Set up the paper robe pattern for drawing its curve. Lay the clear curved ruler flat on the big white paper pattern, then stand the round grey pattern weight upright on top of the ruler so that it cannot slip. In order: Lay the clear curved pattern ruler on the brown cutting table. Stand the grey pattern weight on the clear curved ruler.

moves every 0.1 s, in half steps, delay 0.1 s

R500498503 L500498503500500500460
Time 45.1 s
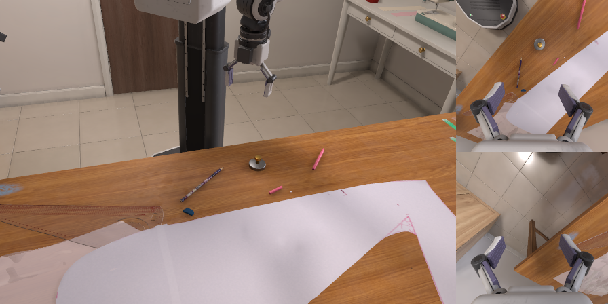C537 R332636492500600500589500454096e361534549 L517617470500600500589500454096e567518512

L488504497498494504460
L471514487497486510460
L451526473494478516460
L434534463492472520460
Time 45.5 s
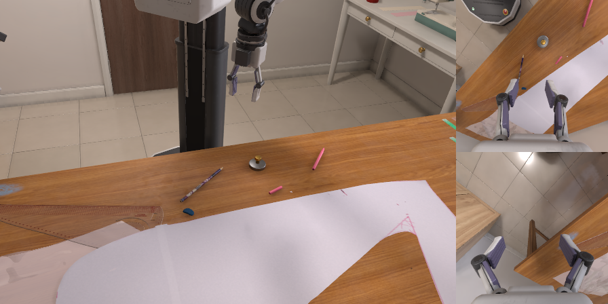C537 R332636492500600500589500454096e361535549 L513619468496600499591503459048e565517510

L421544455489468523460
L412550450486466525500
L407554446483466527500
L403556444481468528500
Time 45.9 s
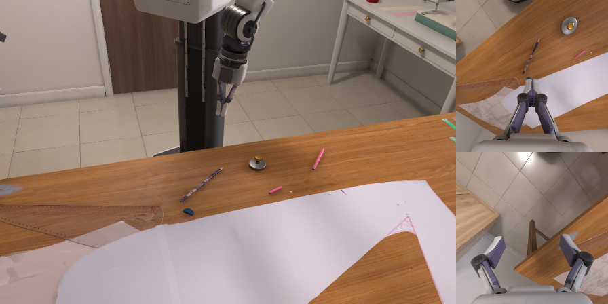C537 R332636492500600500589500454096e361534549 L496629457482598488597516481000e541514498

L403556444479470530500
L403558447482470533500
L403558447483472534500
L404556445486472535500
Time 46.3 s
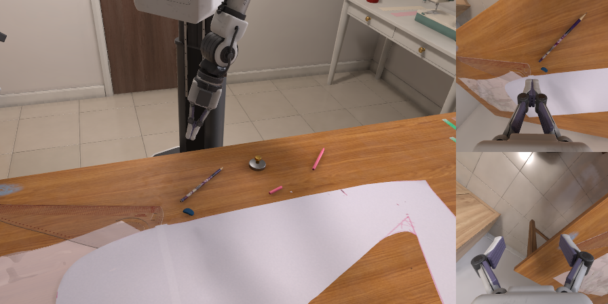C537 R332636492500600500589500454096e361534549 L480639447470592475595530496000e524518491

L404556445490474537500
L403556447492474537500
L403556447494474539500
L403554447495472538500
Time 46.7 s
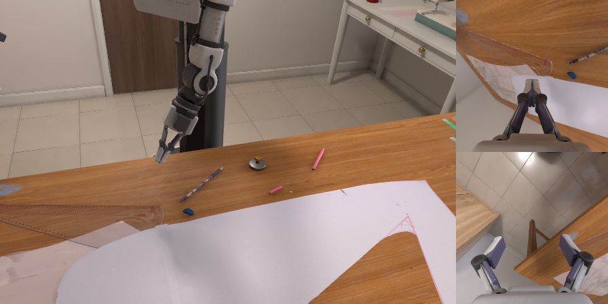C537 R332636492500600500589500454096e361534549 L459652435454581463584553511000e499535483

L403556447497472537500
L403554447497472537500
L403554447496470535500
L401554448496470535500
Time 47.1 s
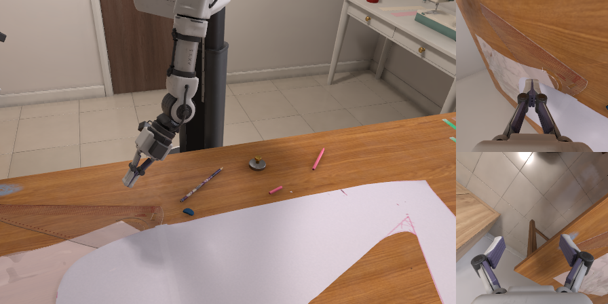C537 R332636492500600500589500454096e361534549 L443662426446570454569569523000e487549482

L405552453497470534500
L411548458497470534500
L424542466498472531500
L437538474499476526500
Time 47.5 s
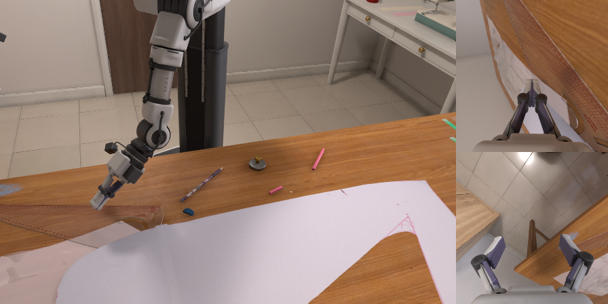C537 R332636492500600500589500454096e361534549 L425672416442558443547581534000e474570485

L461524486498482518500
L482510496
hold
hold
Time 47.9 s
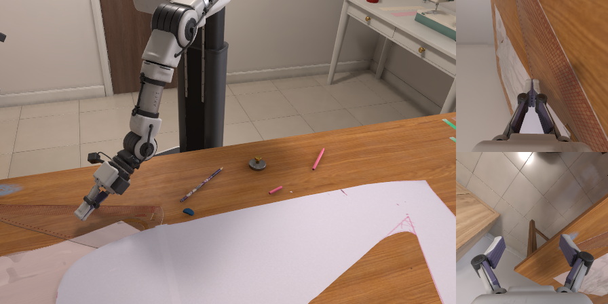C537 R332636492500600500589500454096e361534549 L418677413442552437535586538000e470583488

hold
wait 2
L501496504
L502494506
hold
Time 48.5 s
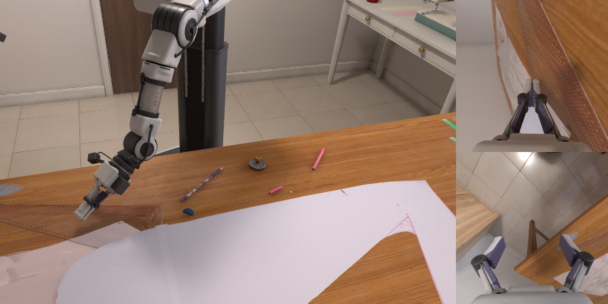C537 R332636492500600500589500454096e361534549 L418676413442552437535586538000e470583488

hold
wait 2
L501504502
L501508502
L502510503
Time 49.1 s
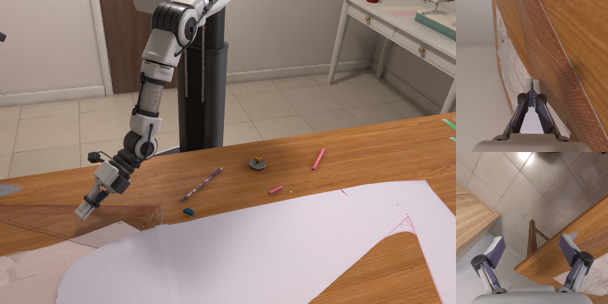C537 R332636492500600500589500454096e361534549 L418676413442551437535586538000e470583488

L501508504
L501512504
L501512504
L501510502
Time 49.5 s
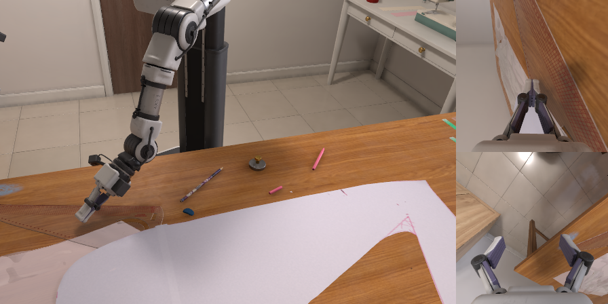C537 R332636492500600500589500454096e361534549 L418679414442552437535586538000e470586489

L502510503
L502510503
L502510503
L501510502
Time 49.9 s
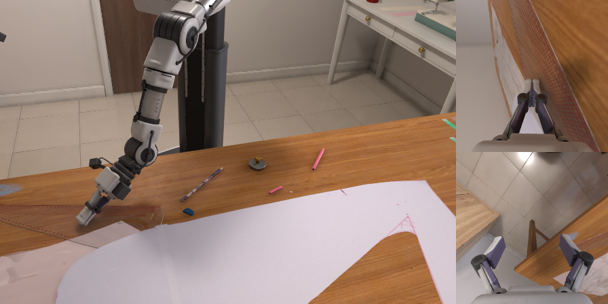C537 R332636492500600500589500454096e361534549 L418682413442552437535586538000e470589490

L501496504
hold
hold
L501498502
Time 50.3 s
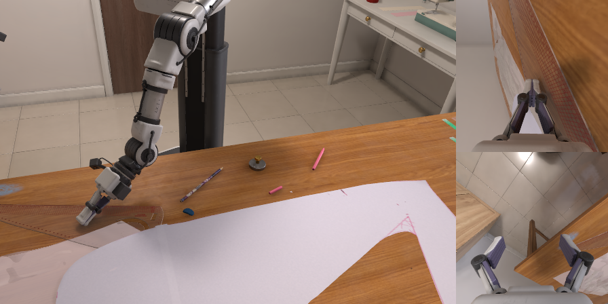C537 R332636492500600500589500454096e361534549 L418682414442551437535586538000e470589490

hold
hold
L502502503
L502506506
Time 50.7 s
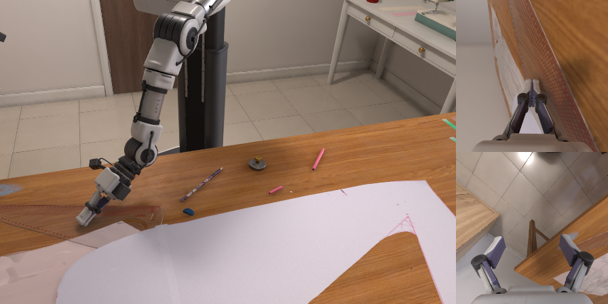C537 R332636492500600500589500454096e361534549 L418682413442551437535586538000e470589490

L504506522
L504506544
L506506567
L509506582
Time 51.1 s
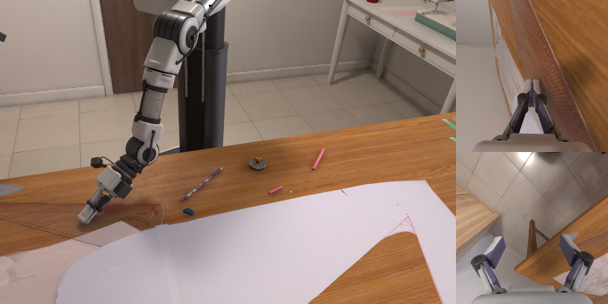C537 R332636492500600500589500454096e361534549 L418682418442550436534586537000e469586490

L511506595
L512506602
L510506606
L511506605
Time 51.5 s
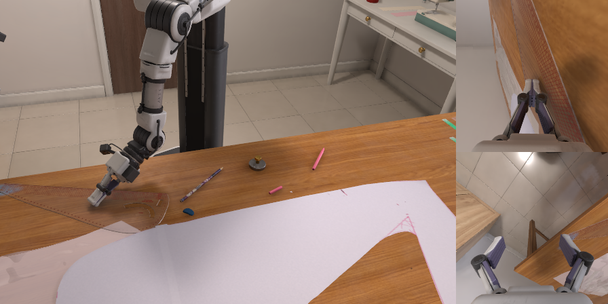C537 R332636492500600500589500454096e361534549 L420682433442550436534587537000e465580490

L512506607
L511506605
L511506598
L510506589
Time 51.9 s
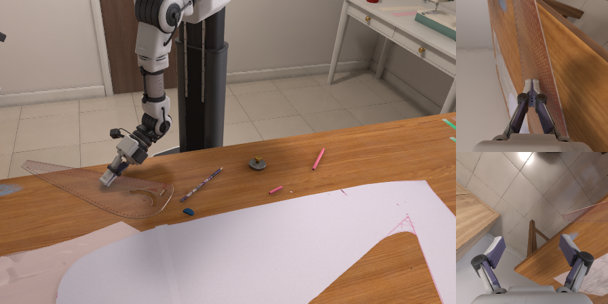C537 R332636492500600500589500454096e361534549 L423682455442550436534586537000e457576495

L510506572
L506506557
L504506534
L502506516
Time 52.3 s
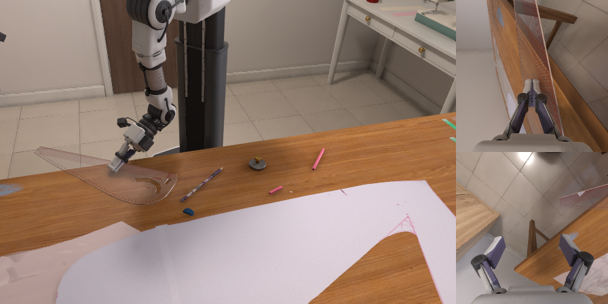C537 R332636492500600500589500454096e361534549 L424682467442550436534586537000e453576498

hold
hold
L502486503
L502468506500502500500
L497456520493502507500
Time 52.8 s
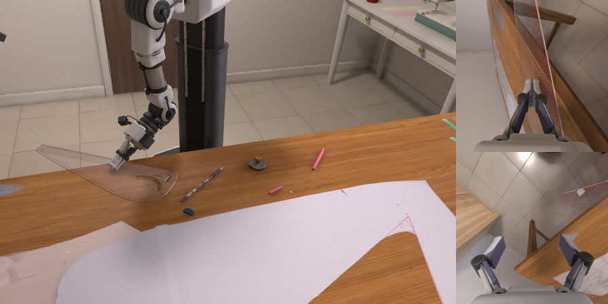C537 R332636492500600500589500454096e361534549 L424682468442551437535586537000e452575498

L495464538484502516500
L494482556477502524500
L491498563474502529534
L488522565472502530500
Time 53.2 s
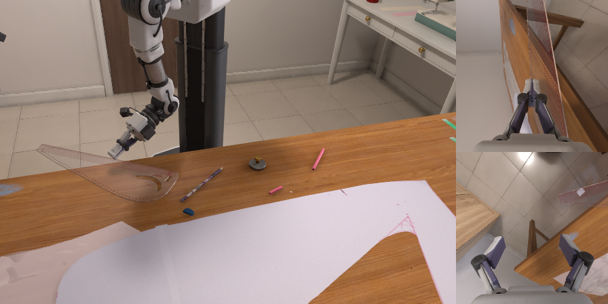C537 R332636492500600500589500454096e361534549 L423675473438541434528591530000e450575501

L487540558474500529500
L487552547477498526500
L487548529479496522500
L481530504488496514500
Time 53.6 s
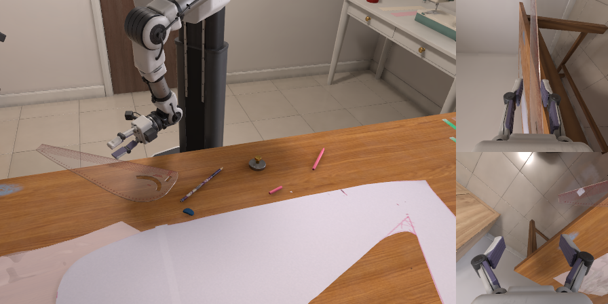C537 R332636492500600500589500454096e361534549 L421681484432518429511598515034e449595507

L477512485
L473500473
L475500471
L480498475
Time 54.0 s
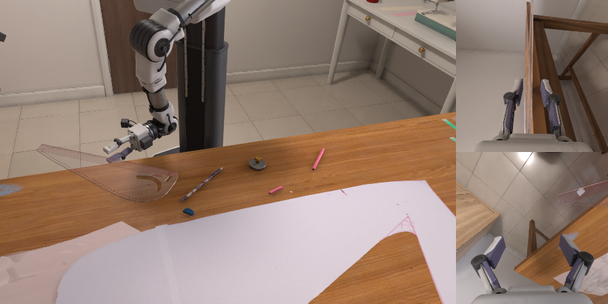C537 R332636492500600500589500454096e361534549 L416685483433510427505599509034e450603510

L486498483
L494498492
hold
hold
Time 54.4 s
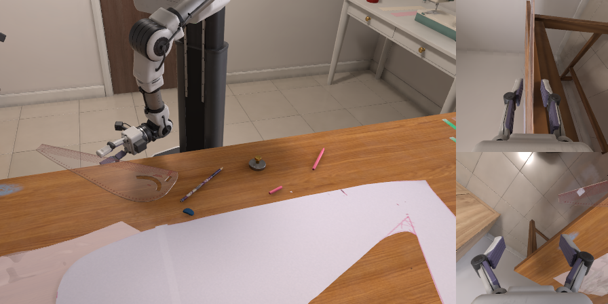C537 R332636492500600500589500454096e361534549 L413686479433510427505599510034e450602509

hold
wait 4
L503500500498500501466
hold
hold
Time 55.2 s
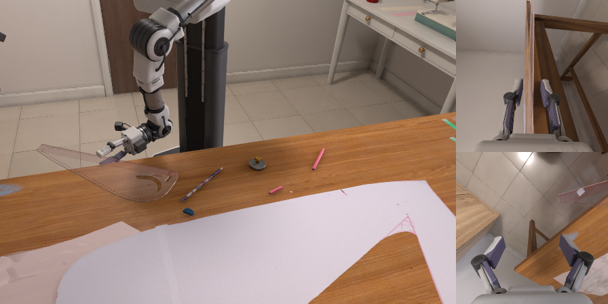C537 R332636492500600500589500454096e361534549 L413686479433510427505599509029e450602509

hold
L501500502
hold
L501496502
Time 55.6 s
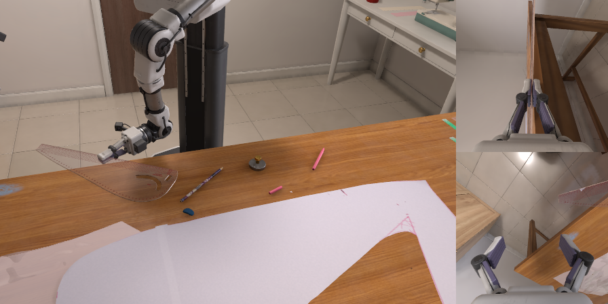C537 R332636492500600500589500454096e361534549 L413685478432508427504600507002e451603509

L501480502
L512458489505498494500
L528436467502496489500
L550430442501490487500
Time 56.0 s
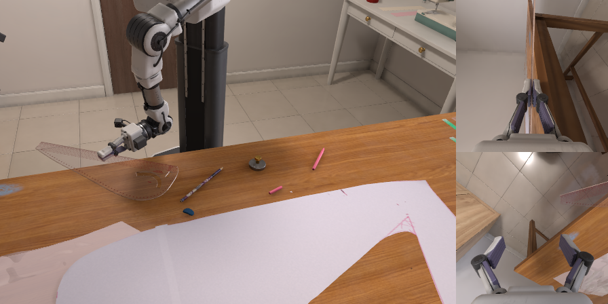C537 R331637492500600500589500454096e361534549 L415679476434513426508599510001e449594507

L567434425502486489500
L579446414503482490500
L586458411504480492500
L588468410507476495500
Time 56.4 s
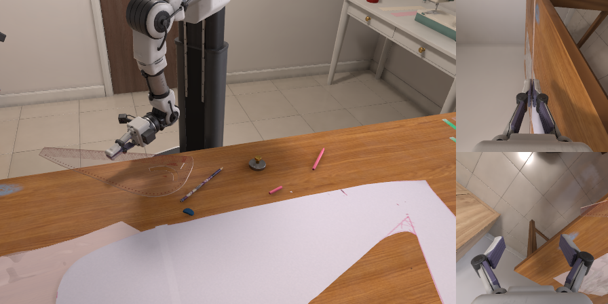C537 R332636492500600500589500454096e361534549 L426669463441518421513598513001e452583500

L589474412508476497500
L591482410509476499500
L592486412507476500500
L592490412507476503500
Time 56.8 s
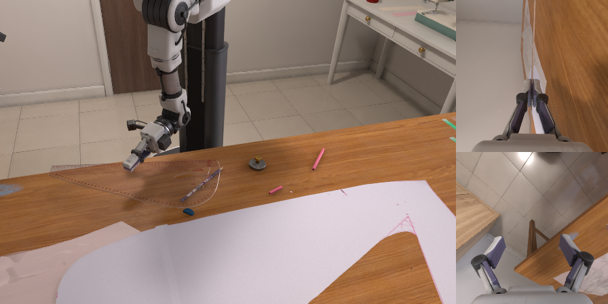C537 R332636492500600500589500454096e361534549 L443665445453523415512597520001e465574490

L592494412507478503500
L592496412507478503500
L592496415507478503500
L594500415505478504500
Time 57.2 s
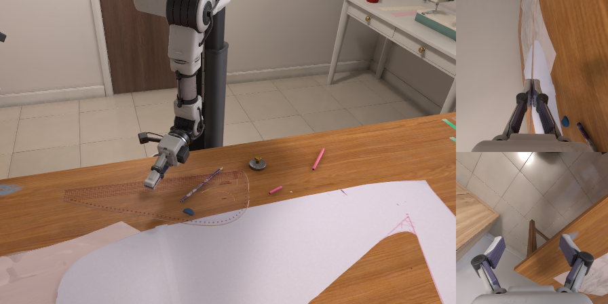C537 R332636492500600500589500454096e361534549 L462664426467527409506596526001e483571482

L593504416505478504500
L593508416505480504500
L591510420505480504500
L583518431504482502500
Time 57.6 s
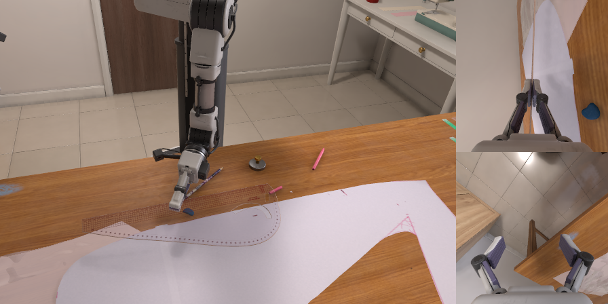C537 R332636492500600500589500454096e361534549 L478666411477529407500595530001e492572479

L571524444504484502500
L549530462503488500500
L527536483
L504534499
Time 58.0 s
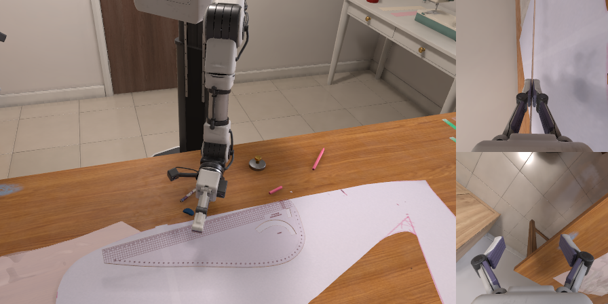C537 R332636492500600500589500454096e361534549 L490671400485531406496595532001e500579478

L496528505500500500500
L496516505500500500512
hold
hold
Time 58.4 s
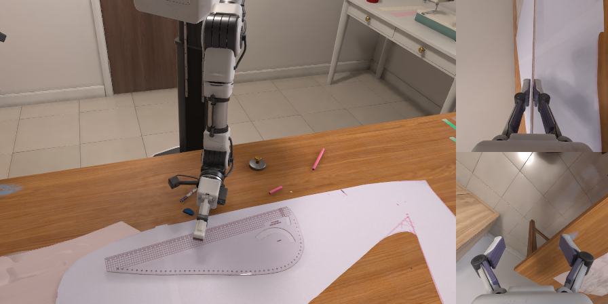C537 R332636492500600500589500454096e361534549 L490676400485531406496595532016e499585480

hold
L500496500508500504510
L500496497523500508500
L503494493535498514508
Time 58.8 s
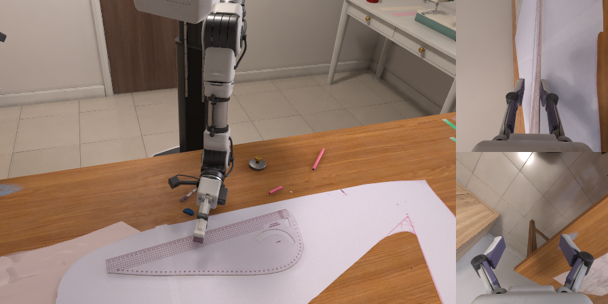C537 R332636492500600500589500454096e361534549 L491676400485534407494593535028e499585480

L504496495540498515500
L502496496542498517503
L503498500542500517500
L499500506540500515500
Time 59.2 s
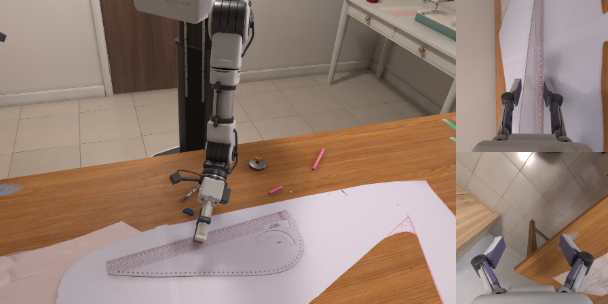C537 R332636492500600500589500454096e361534549 L491677399480558421484578560040e504574477

L499502516540498515500
L497502527537498513500
L496498535527498510500
L494494543516500506500
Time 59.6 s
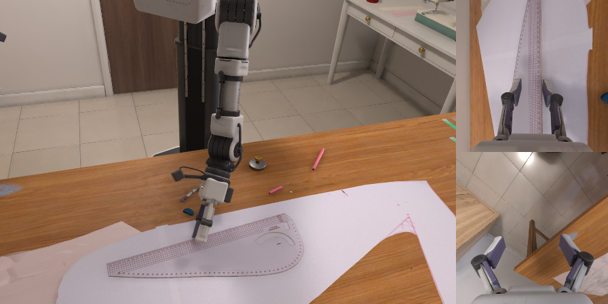C537 R332636492500600500589500454096e361534549 L491678402476572436477560576040e507569477

L492488547
L492486540
L493490525
hold
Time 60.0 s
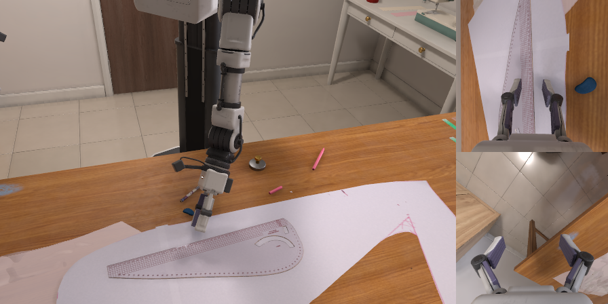C537 R332636492500600500589500454096e361534549 L490676409475574438476558578040e508565477

hold
hold
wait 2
L498494504
L496494505
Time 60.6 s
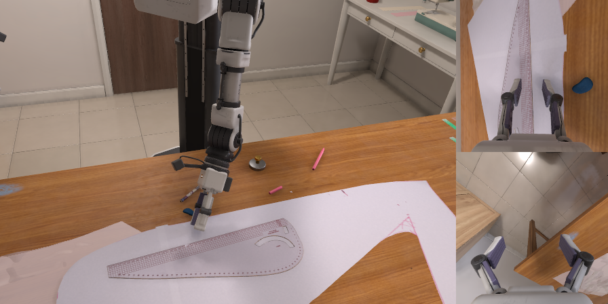C537 R332636492500600500589500454096e361534549 L489676409475574438476557578040e508564477

hold
hold
hold
L501480519497504495500
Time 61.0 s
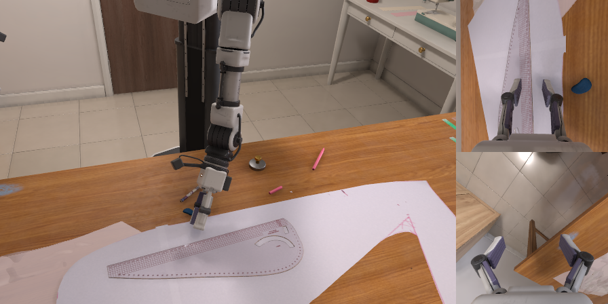C537 R332636492500600500589500454096e361534549 L489676409475574438476557578040e508564477

L504462536495508489500
L508448556494512482500
L512448568496512478510
L515458580502510472500
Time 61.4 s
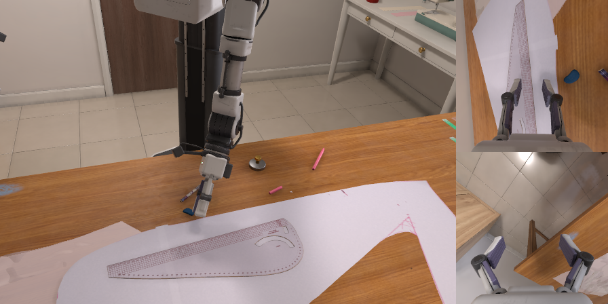C537 R332636492500600500589500454096e361534549 L490669416477574437485561577040e510556477

L520468589506508467500
L524476596510506463500
L529480599514504461500
L535482600520502459500
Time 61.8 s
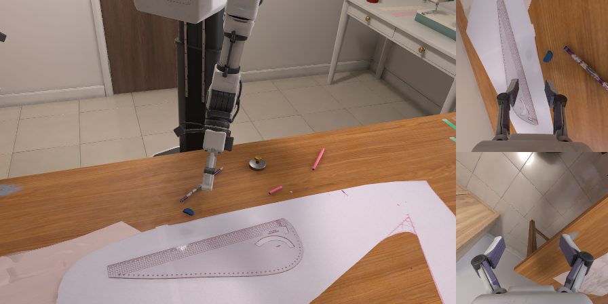C537 R332636492500600500589500454096e361534549 L495663435493581441504559581050e513542480

L538482601523500459500
L541482599524498461500
L543484597524496461500
L545486593526496461500
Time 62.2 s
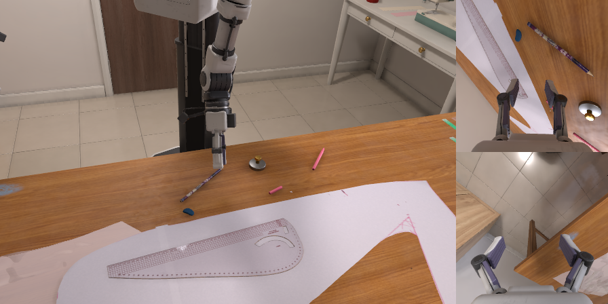C537 R332636492500600500589500454096e361534549 L502660451511587451516547587050e511536482

L545488591526496461500
L546492585526496461500
L547496579526498461500
L547504572526498461500
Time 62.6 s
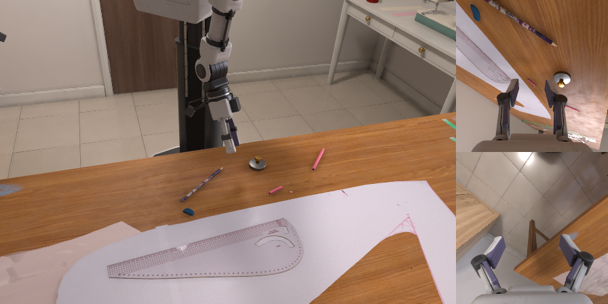C537 R332636492500600500589500454096e361534549 L510658467534588466523527593050e506533483

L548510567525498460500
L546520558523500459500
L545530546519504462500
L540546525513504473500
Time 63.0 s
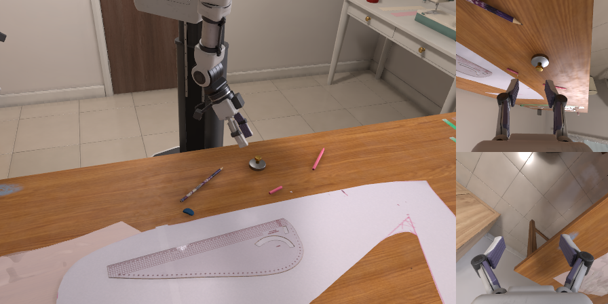C537 R332636492500600500589500454096e361534549 L519661478555581479528506596050e498537482

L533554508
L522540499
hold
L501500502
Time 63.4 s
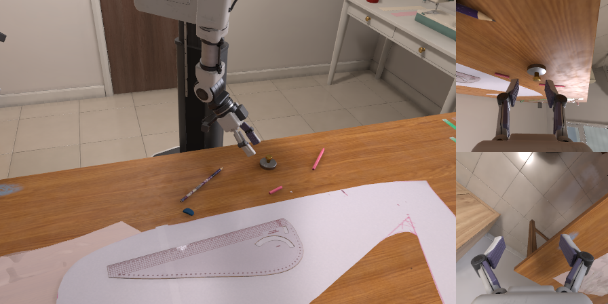C537 R332636492500600500589500454096e361534549 L525669480561577482529500596050e496549480

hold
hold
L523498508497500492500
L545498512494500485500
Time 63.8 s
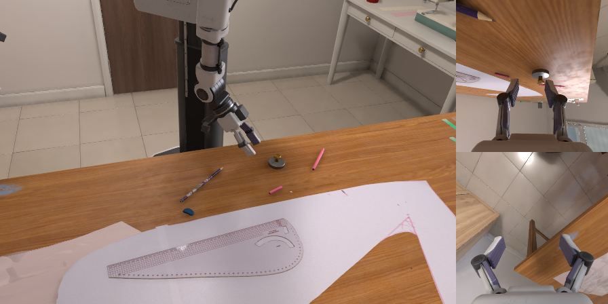C537 R332636492500600500589500454096e361534549 L525669480561577481529500596050e496550480

L558504515494500482500
L551510513496500483500
L540520508497500490500
L530526501
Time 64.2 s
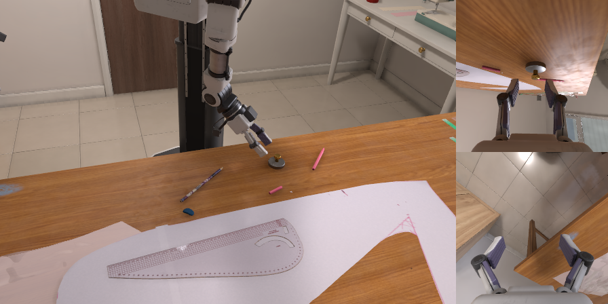C537 R332636492500600500589500454096e361534549 L535670482569569479529500596050e500555478

L522530499
L518526497
L512522499
L509514499
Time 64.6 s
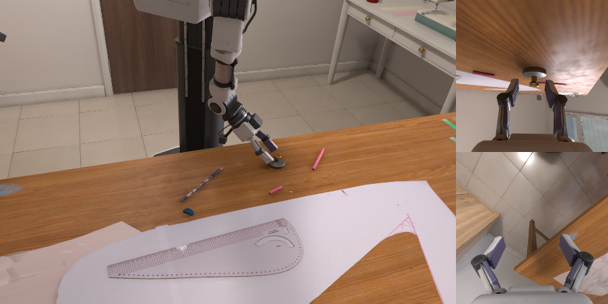C537 R332636492500600500589500454096e361534549 L539676481570568479529500596050e504562477

hold
hold
L500498503
L500498503500500500460
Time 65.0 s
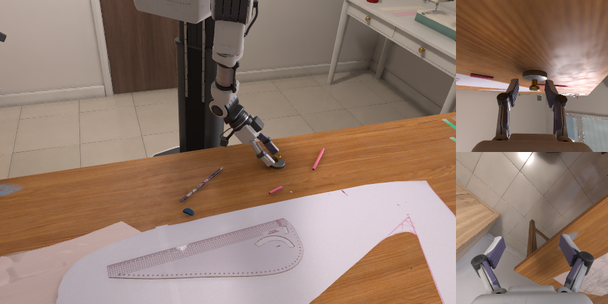C537 R332636492500600500589500454096e361534549 L540678481570568479529500596050e504564477

L500498503500500500460
L500498503500500500460
L500498503498500501477
hold
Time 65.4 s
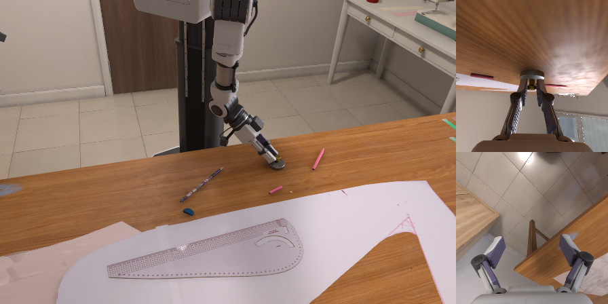C537 R332636492500600500589500454096e361534549 L540677481570568479529500596003e504563477

L504504502500500500500
hold
hold
hold
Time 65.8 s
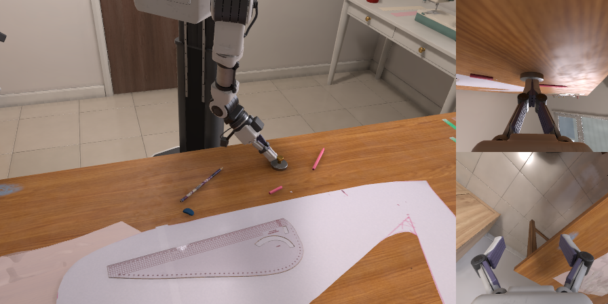C537 R332636492500600500589500454096e361534549 L540678481570568479529500596000e504564477

hold
L500498503500500500540
L500498503500500500540
L498498501500500500540
L500498503500500500527
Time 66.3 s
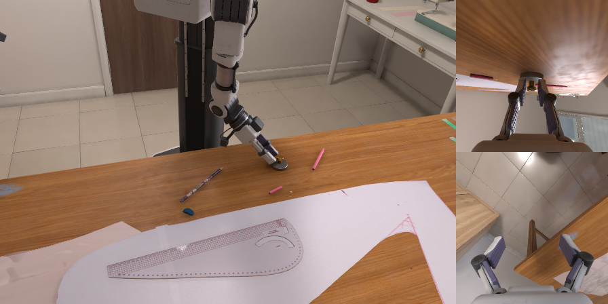C537 R332636492500600500589500454096e361534549 L540678481570568479529500596043e504564477

hold
hold
L507496500
L517492496
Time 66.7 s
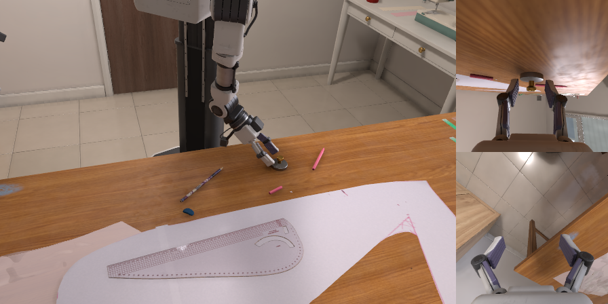C537 R332636492500600500589500454096e361534549 L540678481570568479529500596050e504564477

L524492493
L526496491
L523500494
L517502496
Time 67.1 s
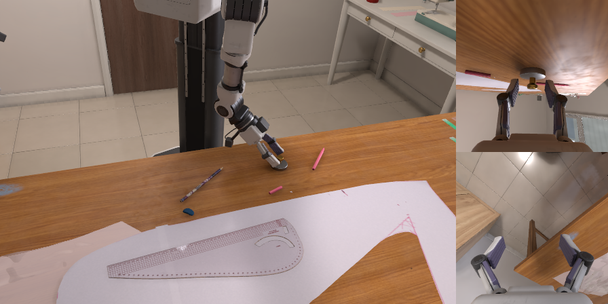C537 R332636492500600500589500454096e361534549 L544677479570568479529500596050e510563477

L509502499
hold
hold
L500498503498500501464
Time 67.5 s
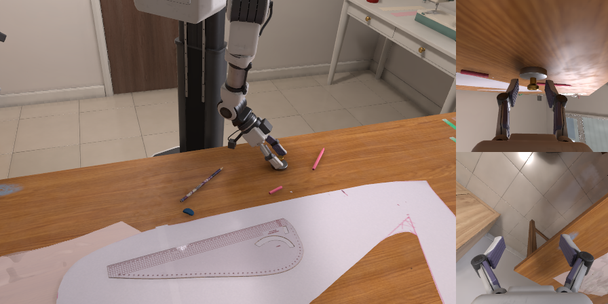C537 R332636492500600500589500454096e361534549 L546678479570568479529500596050e513563477

hold
hold
hold
hold
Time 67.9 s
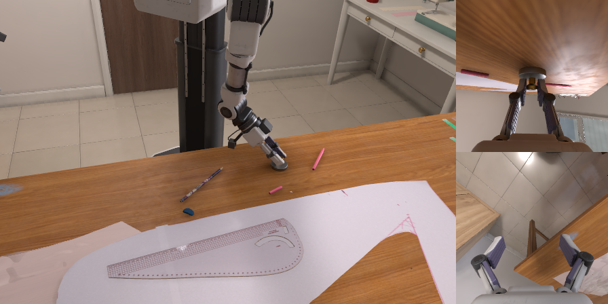C537 R332636492500600500589500454096e361534549 L546678479570569479529500596020e513563477

hold
L500498503500500500493
L500498503500500500504
hold
hold
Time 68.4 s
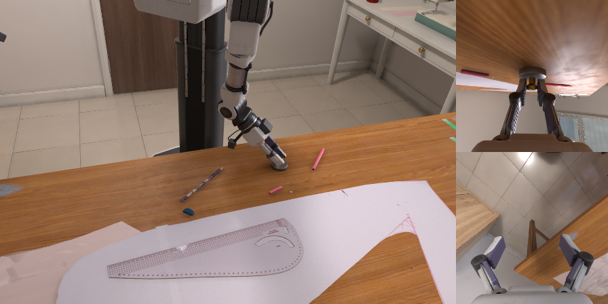C537 R332636492500600500589500454096e361534549 L546678479570568479529500596020e513563477

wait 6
L501484502
L498468497500502500500
L487456468497508500500
L472454437497516500500
L460460406497524500500
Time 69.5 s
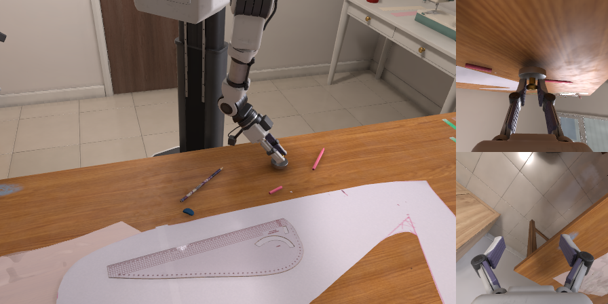C537 R332636492500600500589500454096e361534549 L545673475569569476532501595020e515557477

L452468392498530501500
L450478386501534502500
L450484386504536502500
L450488386504538502500
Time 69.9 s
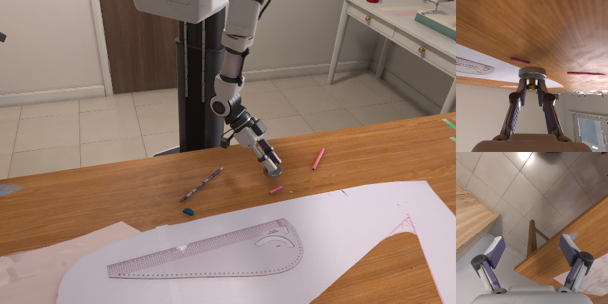C537 R332636492500600500589500454096e361534549 L536668454563569464550500587020e511551478

L449490384504538502500
L448494382503538500500
L448496382503540500500
L449498384500540500500
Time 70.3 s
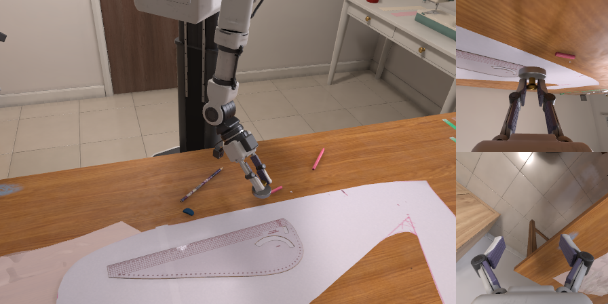C537 R332636492500600500589500454096e361534549 L528667434554571454566498575020e507552478

L447498385498540501500
L447500385496538501500
L447504388494538502500
L449510398493534500500
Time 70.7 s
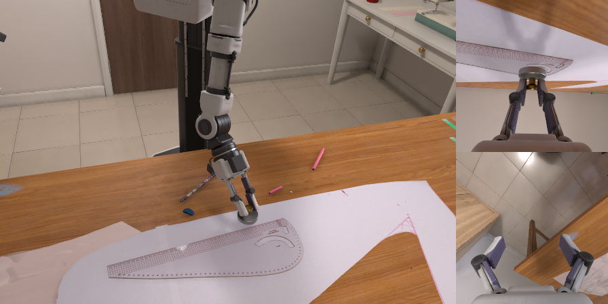C537 R332636492500600500589500454096e361534549 L517667409540571441584498554020e503560477

L455518417491530501500
L471528449493520500500
L490536483
L498534501
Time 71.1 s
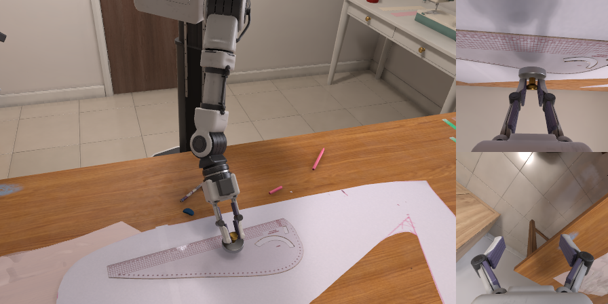C537 R332636492500600500589500454096e361534549 L509672394529568433592499540020e500572478

L500526507
L500516507
L499508506
hold
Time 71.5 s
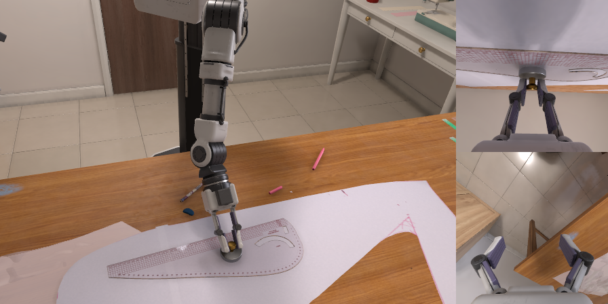C537 R332636492500600500589500454096e361534549 L509677394529568432592500539020e499576478

hold
hold
hold
hold
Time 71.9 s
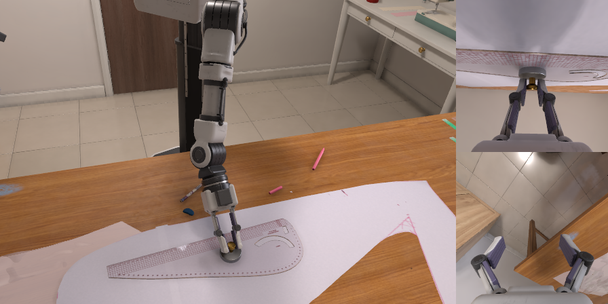C537 R332636492500600500589500454096e361534549 L509677394529568432592500539020e499577478

hold
hold
hold
hold
hold
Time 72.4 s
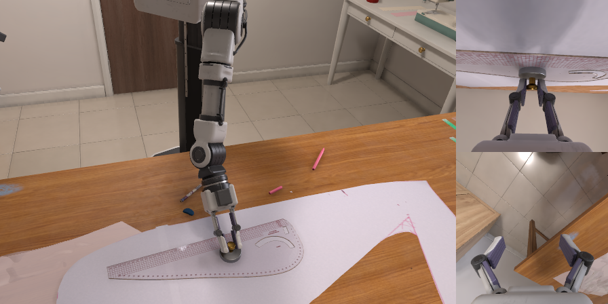C537 R332636492500600500589500454096e361534549 L509677394529568432592500539020e499577478

hold
hold
hold
hold
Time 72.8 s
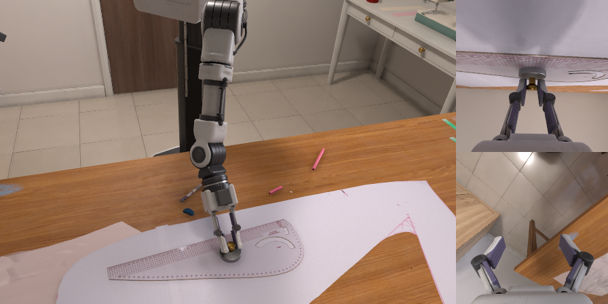C537 R332636492500600500589500454096e361534549 L509677394529568432592500539020e499577478

hold
hold
hold
hold
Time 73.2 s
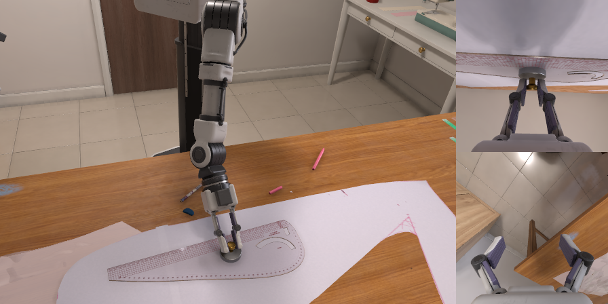C537 R332636492500600500589500454096e361534549 L509677394529568432592500539020e499577478

hold
hold
hold
hold
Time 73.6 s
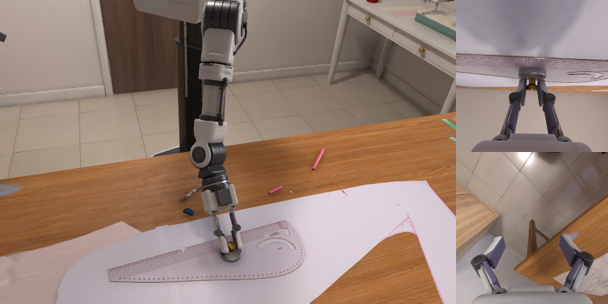C537 R332636492500600500589500454096e361534549 L509677394529568432592500539020e499577478

hold
hold
hold
hold
hold
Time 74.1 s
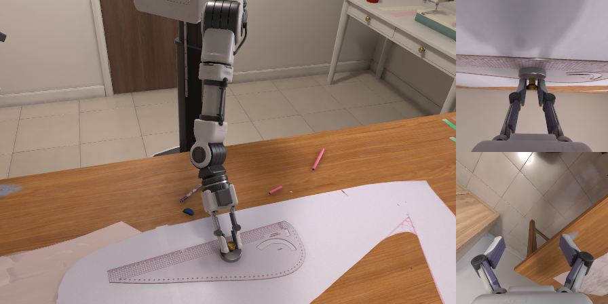C537 R332636492500600500589500454096e361534549 L509677394529568433592500539020e499577478

hold
hold
hold
hold
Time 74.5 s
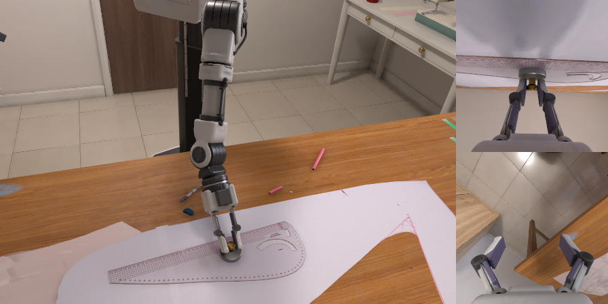C537 R332636492500600500589500454096e361534549 L509677394529568433592500539020e499577478

hold
hold
hold
hold
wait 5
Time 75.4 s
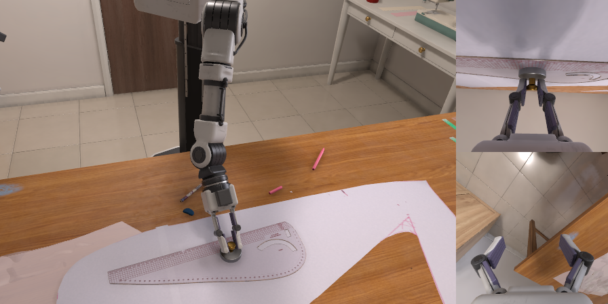C537 R332636492500600500589500454096e361534549 L509677394529568432592500539020e499577478

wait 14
L501498504500500500530
L501500504
hold
hold
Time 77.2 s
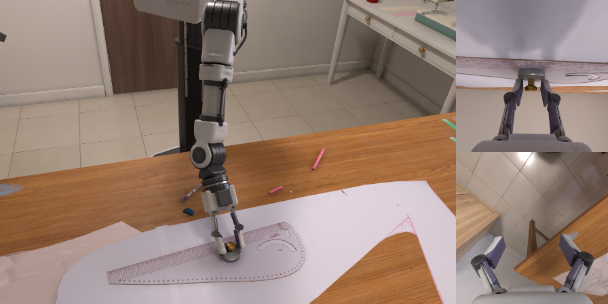C537 R332636492500600500589500454096e361534549 L509678394529568433592500539045e499577478

hold
L500486510
L496470518
L491448529
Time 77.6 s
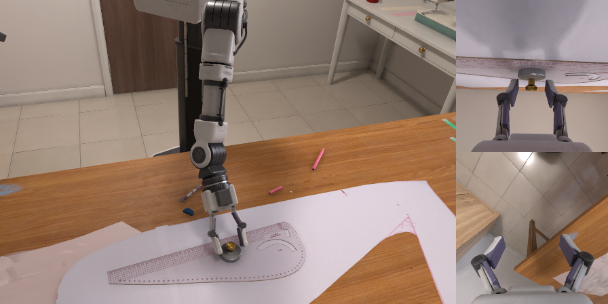C537 R332636492500600500589500454096e361534549 L509677395529568433592500539050e499577478

L486426542
L482410550
L478400555
L480404551
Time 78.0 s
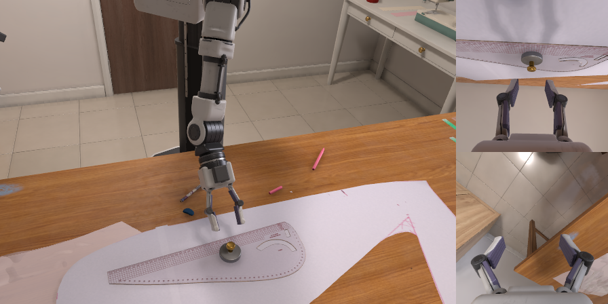C537 R332636492500600500589500454096e361534549 L506663402528568432592500539050e500560478

L484418546
L490446531
L494472516
hold
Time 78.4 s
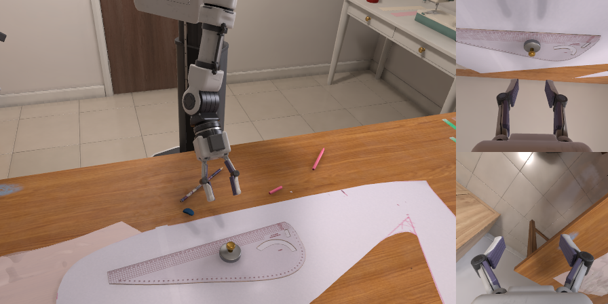C537 R332636492500600500589500454096e361534549 L503650409528568432592500539050e501543480

hold
hold
hold
hold
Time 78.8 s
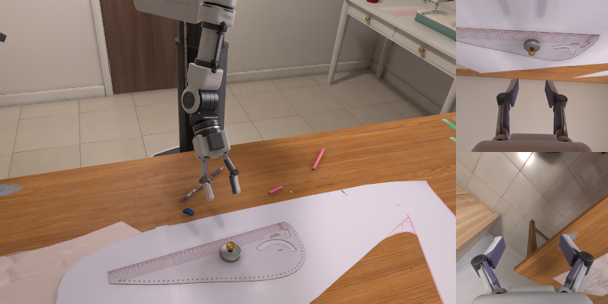C537 R332636492500600500589500454096e361534549 L503650409529568433592500539050e501542481

hold
hold
hold
hold
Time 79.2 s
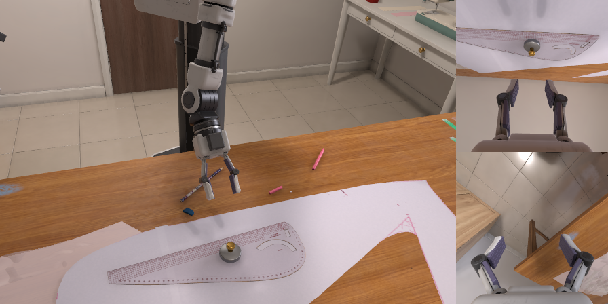C537 R332636492500600500589500454096e361534549 L503649409529568433592500539050e501542481

hold
hold
hold
hold
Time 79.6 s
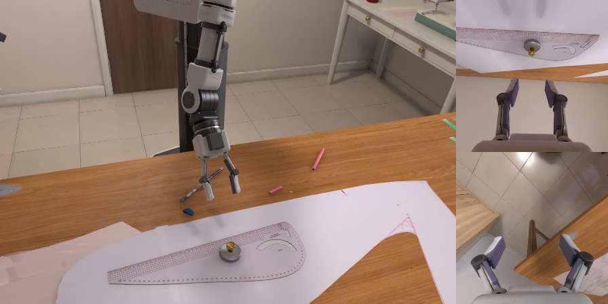C537 R332636492500600500589500454096e361534549 L503649409529568433592500539050e501542481

done
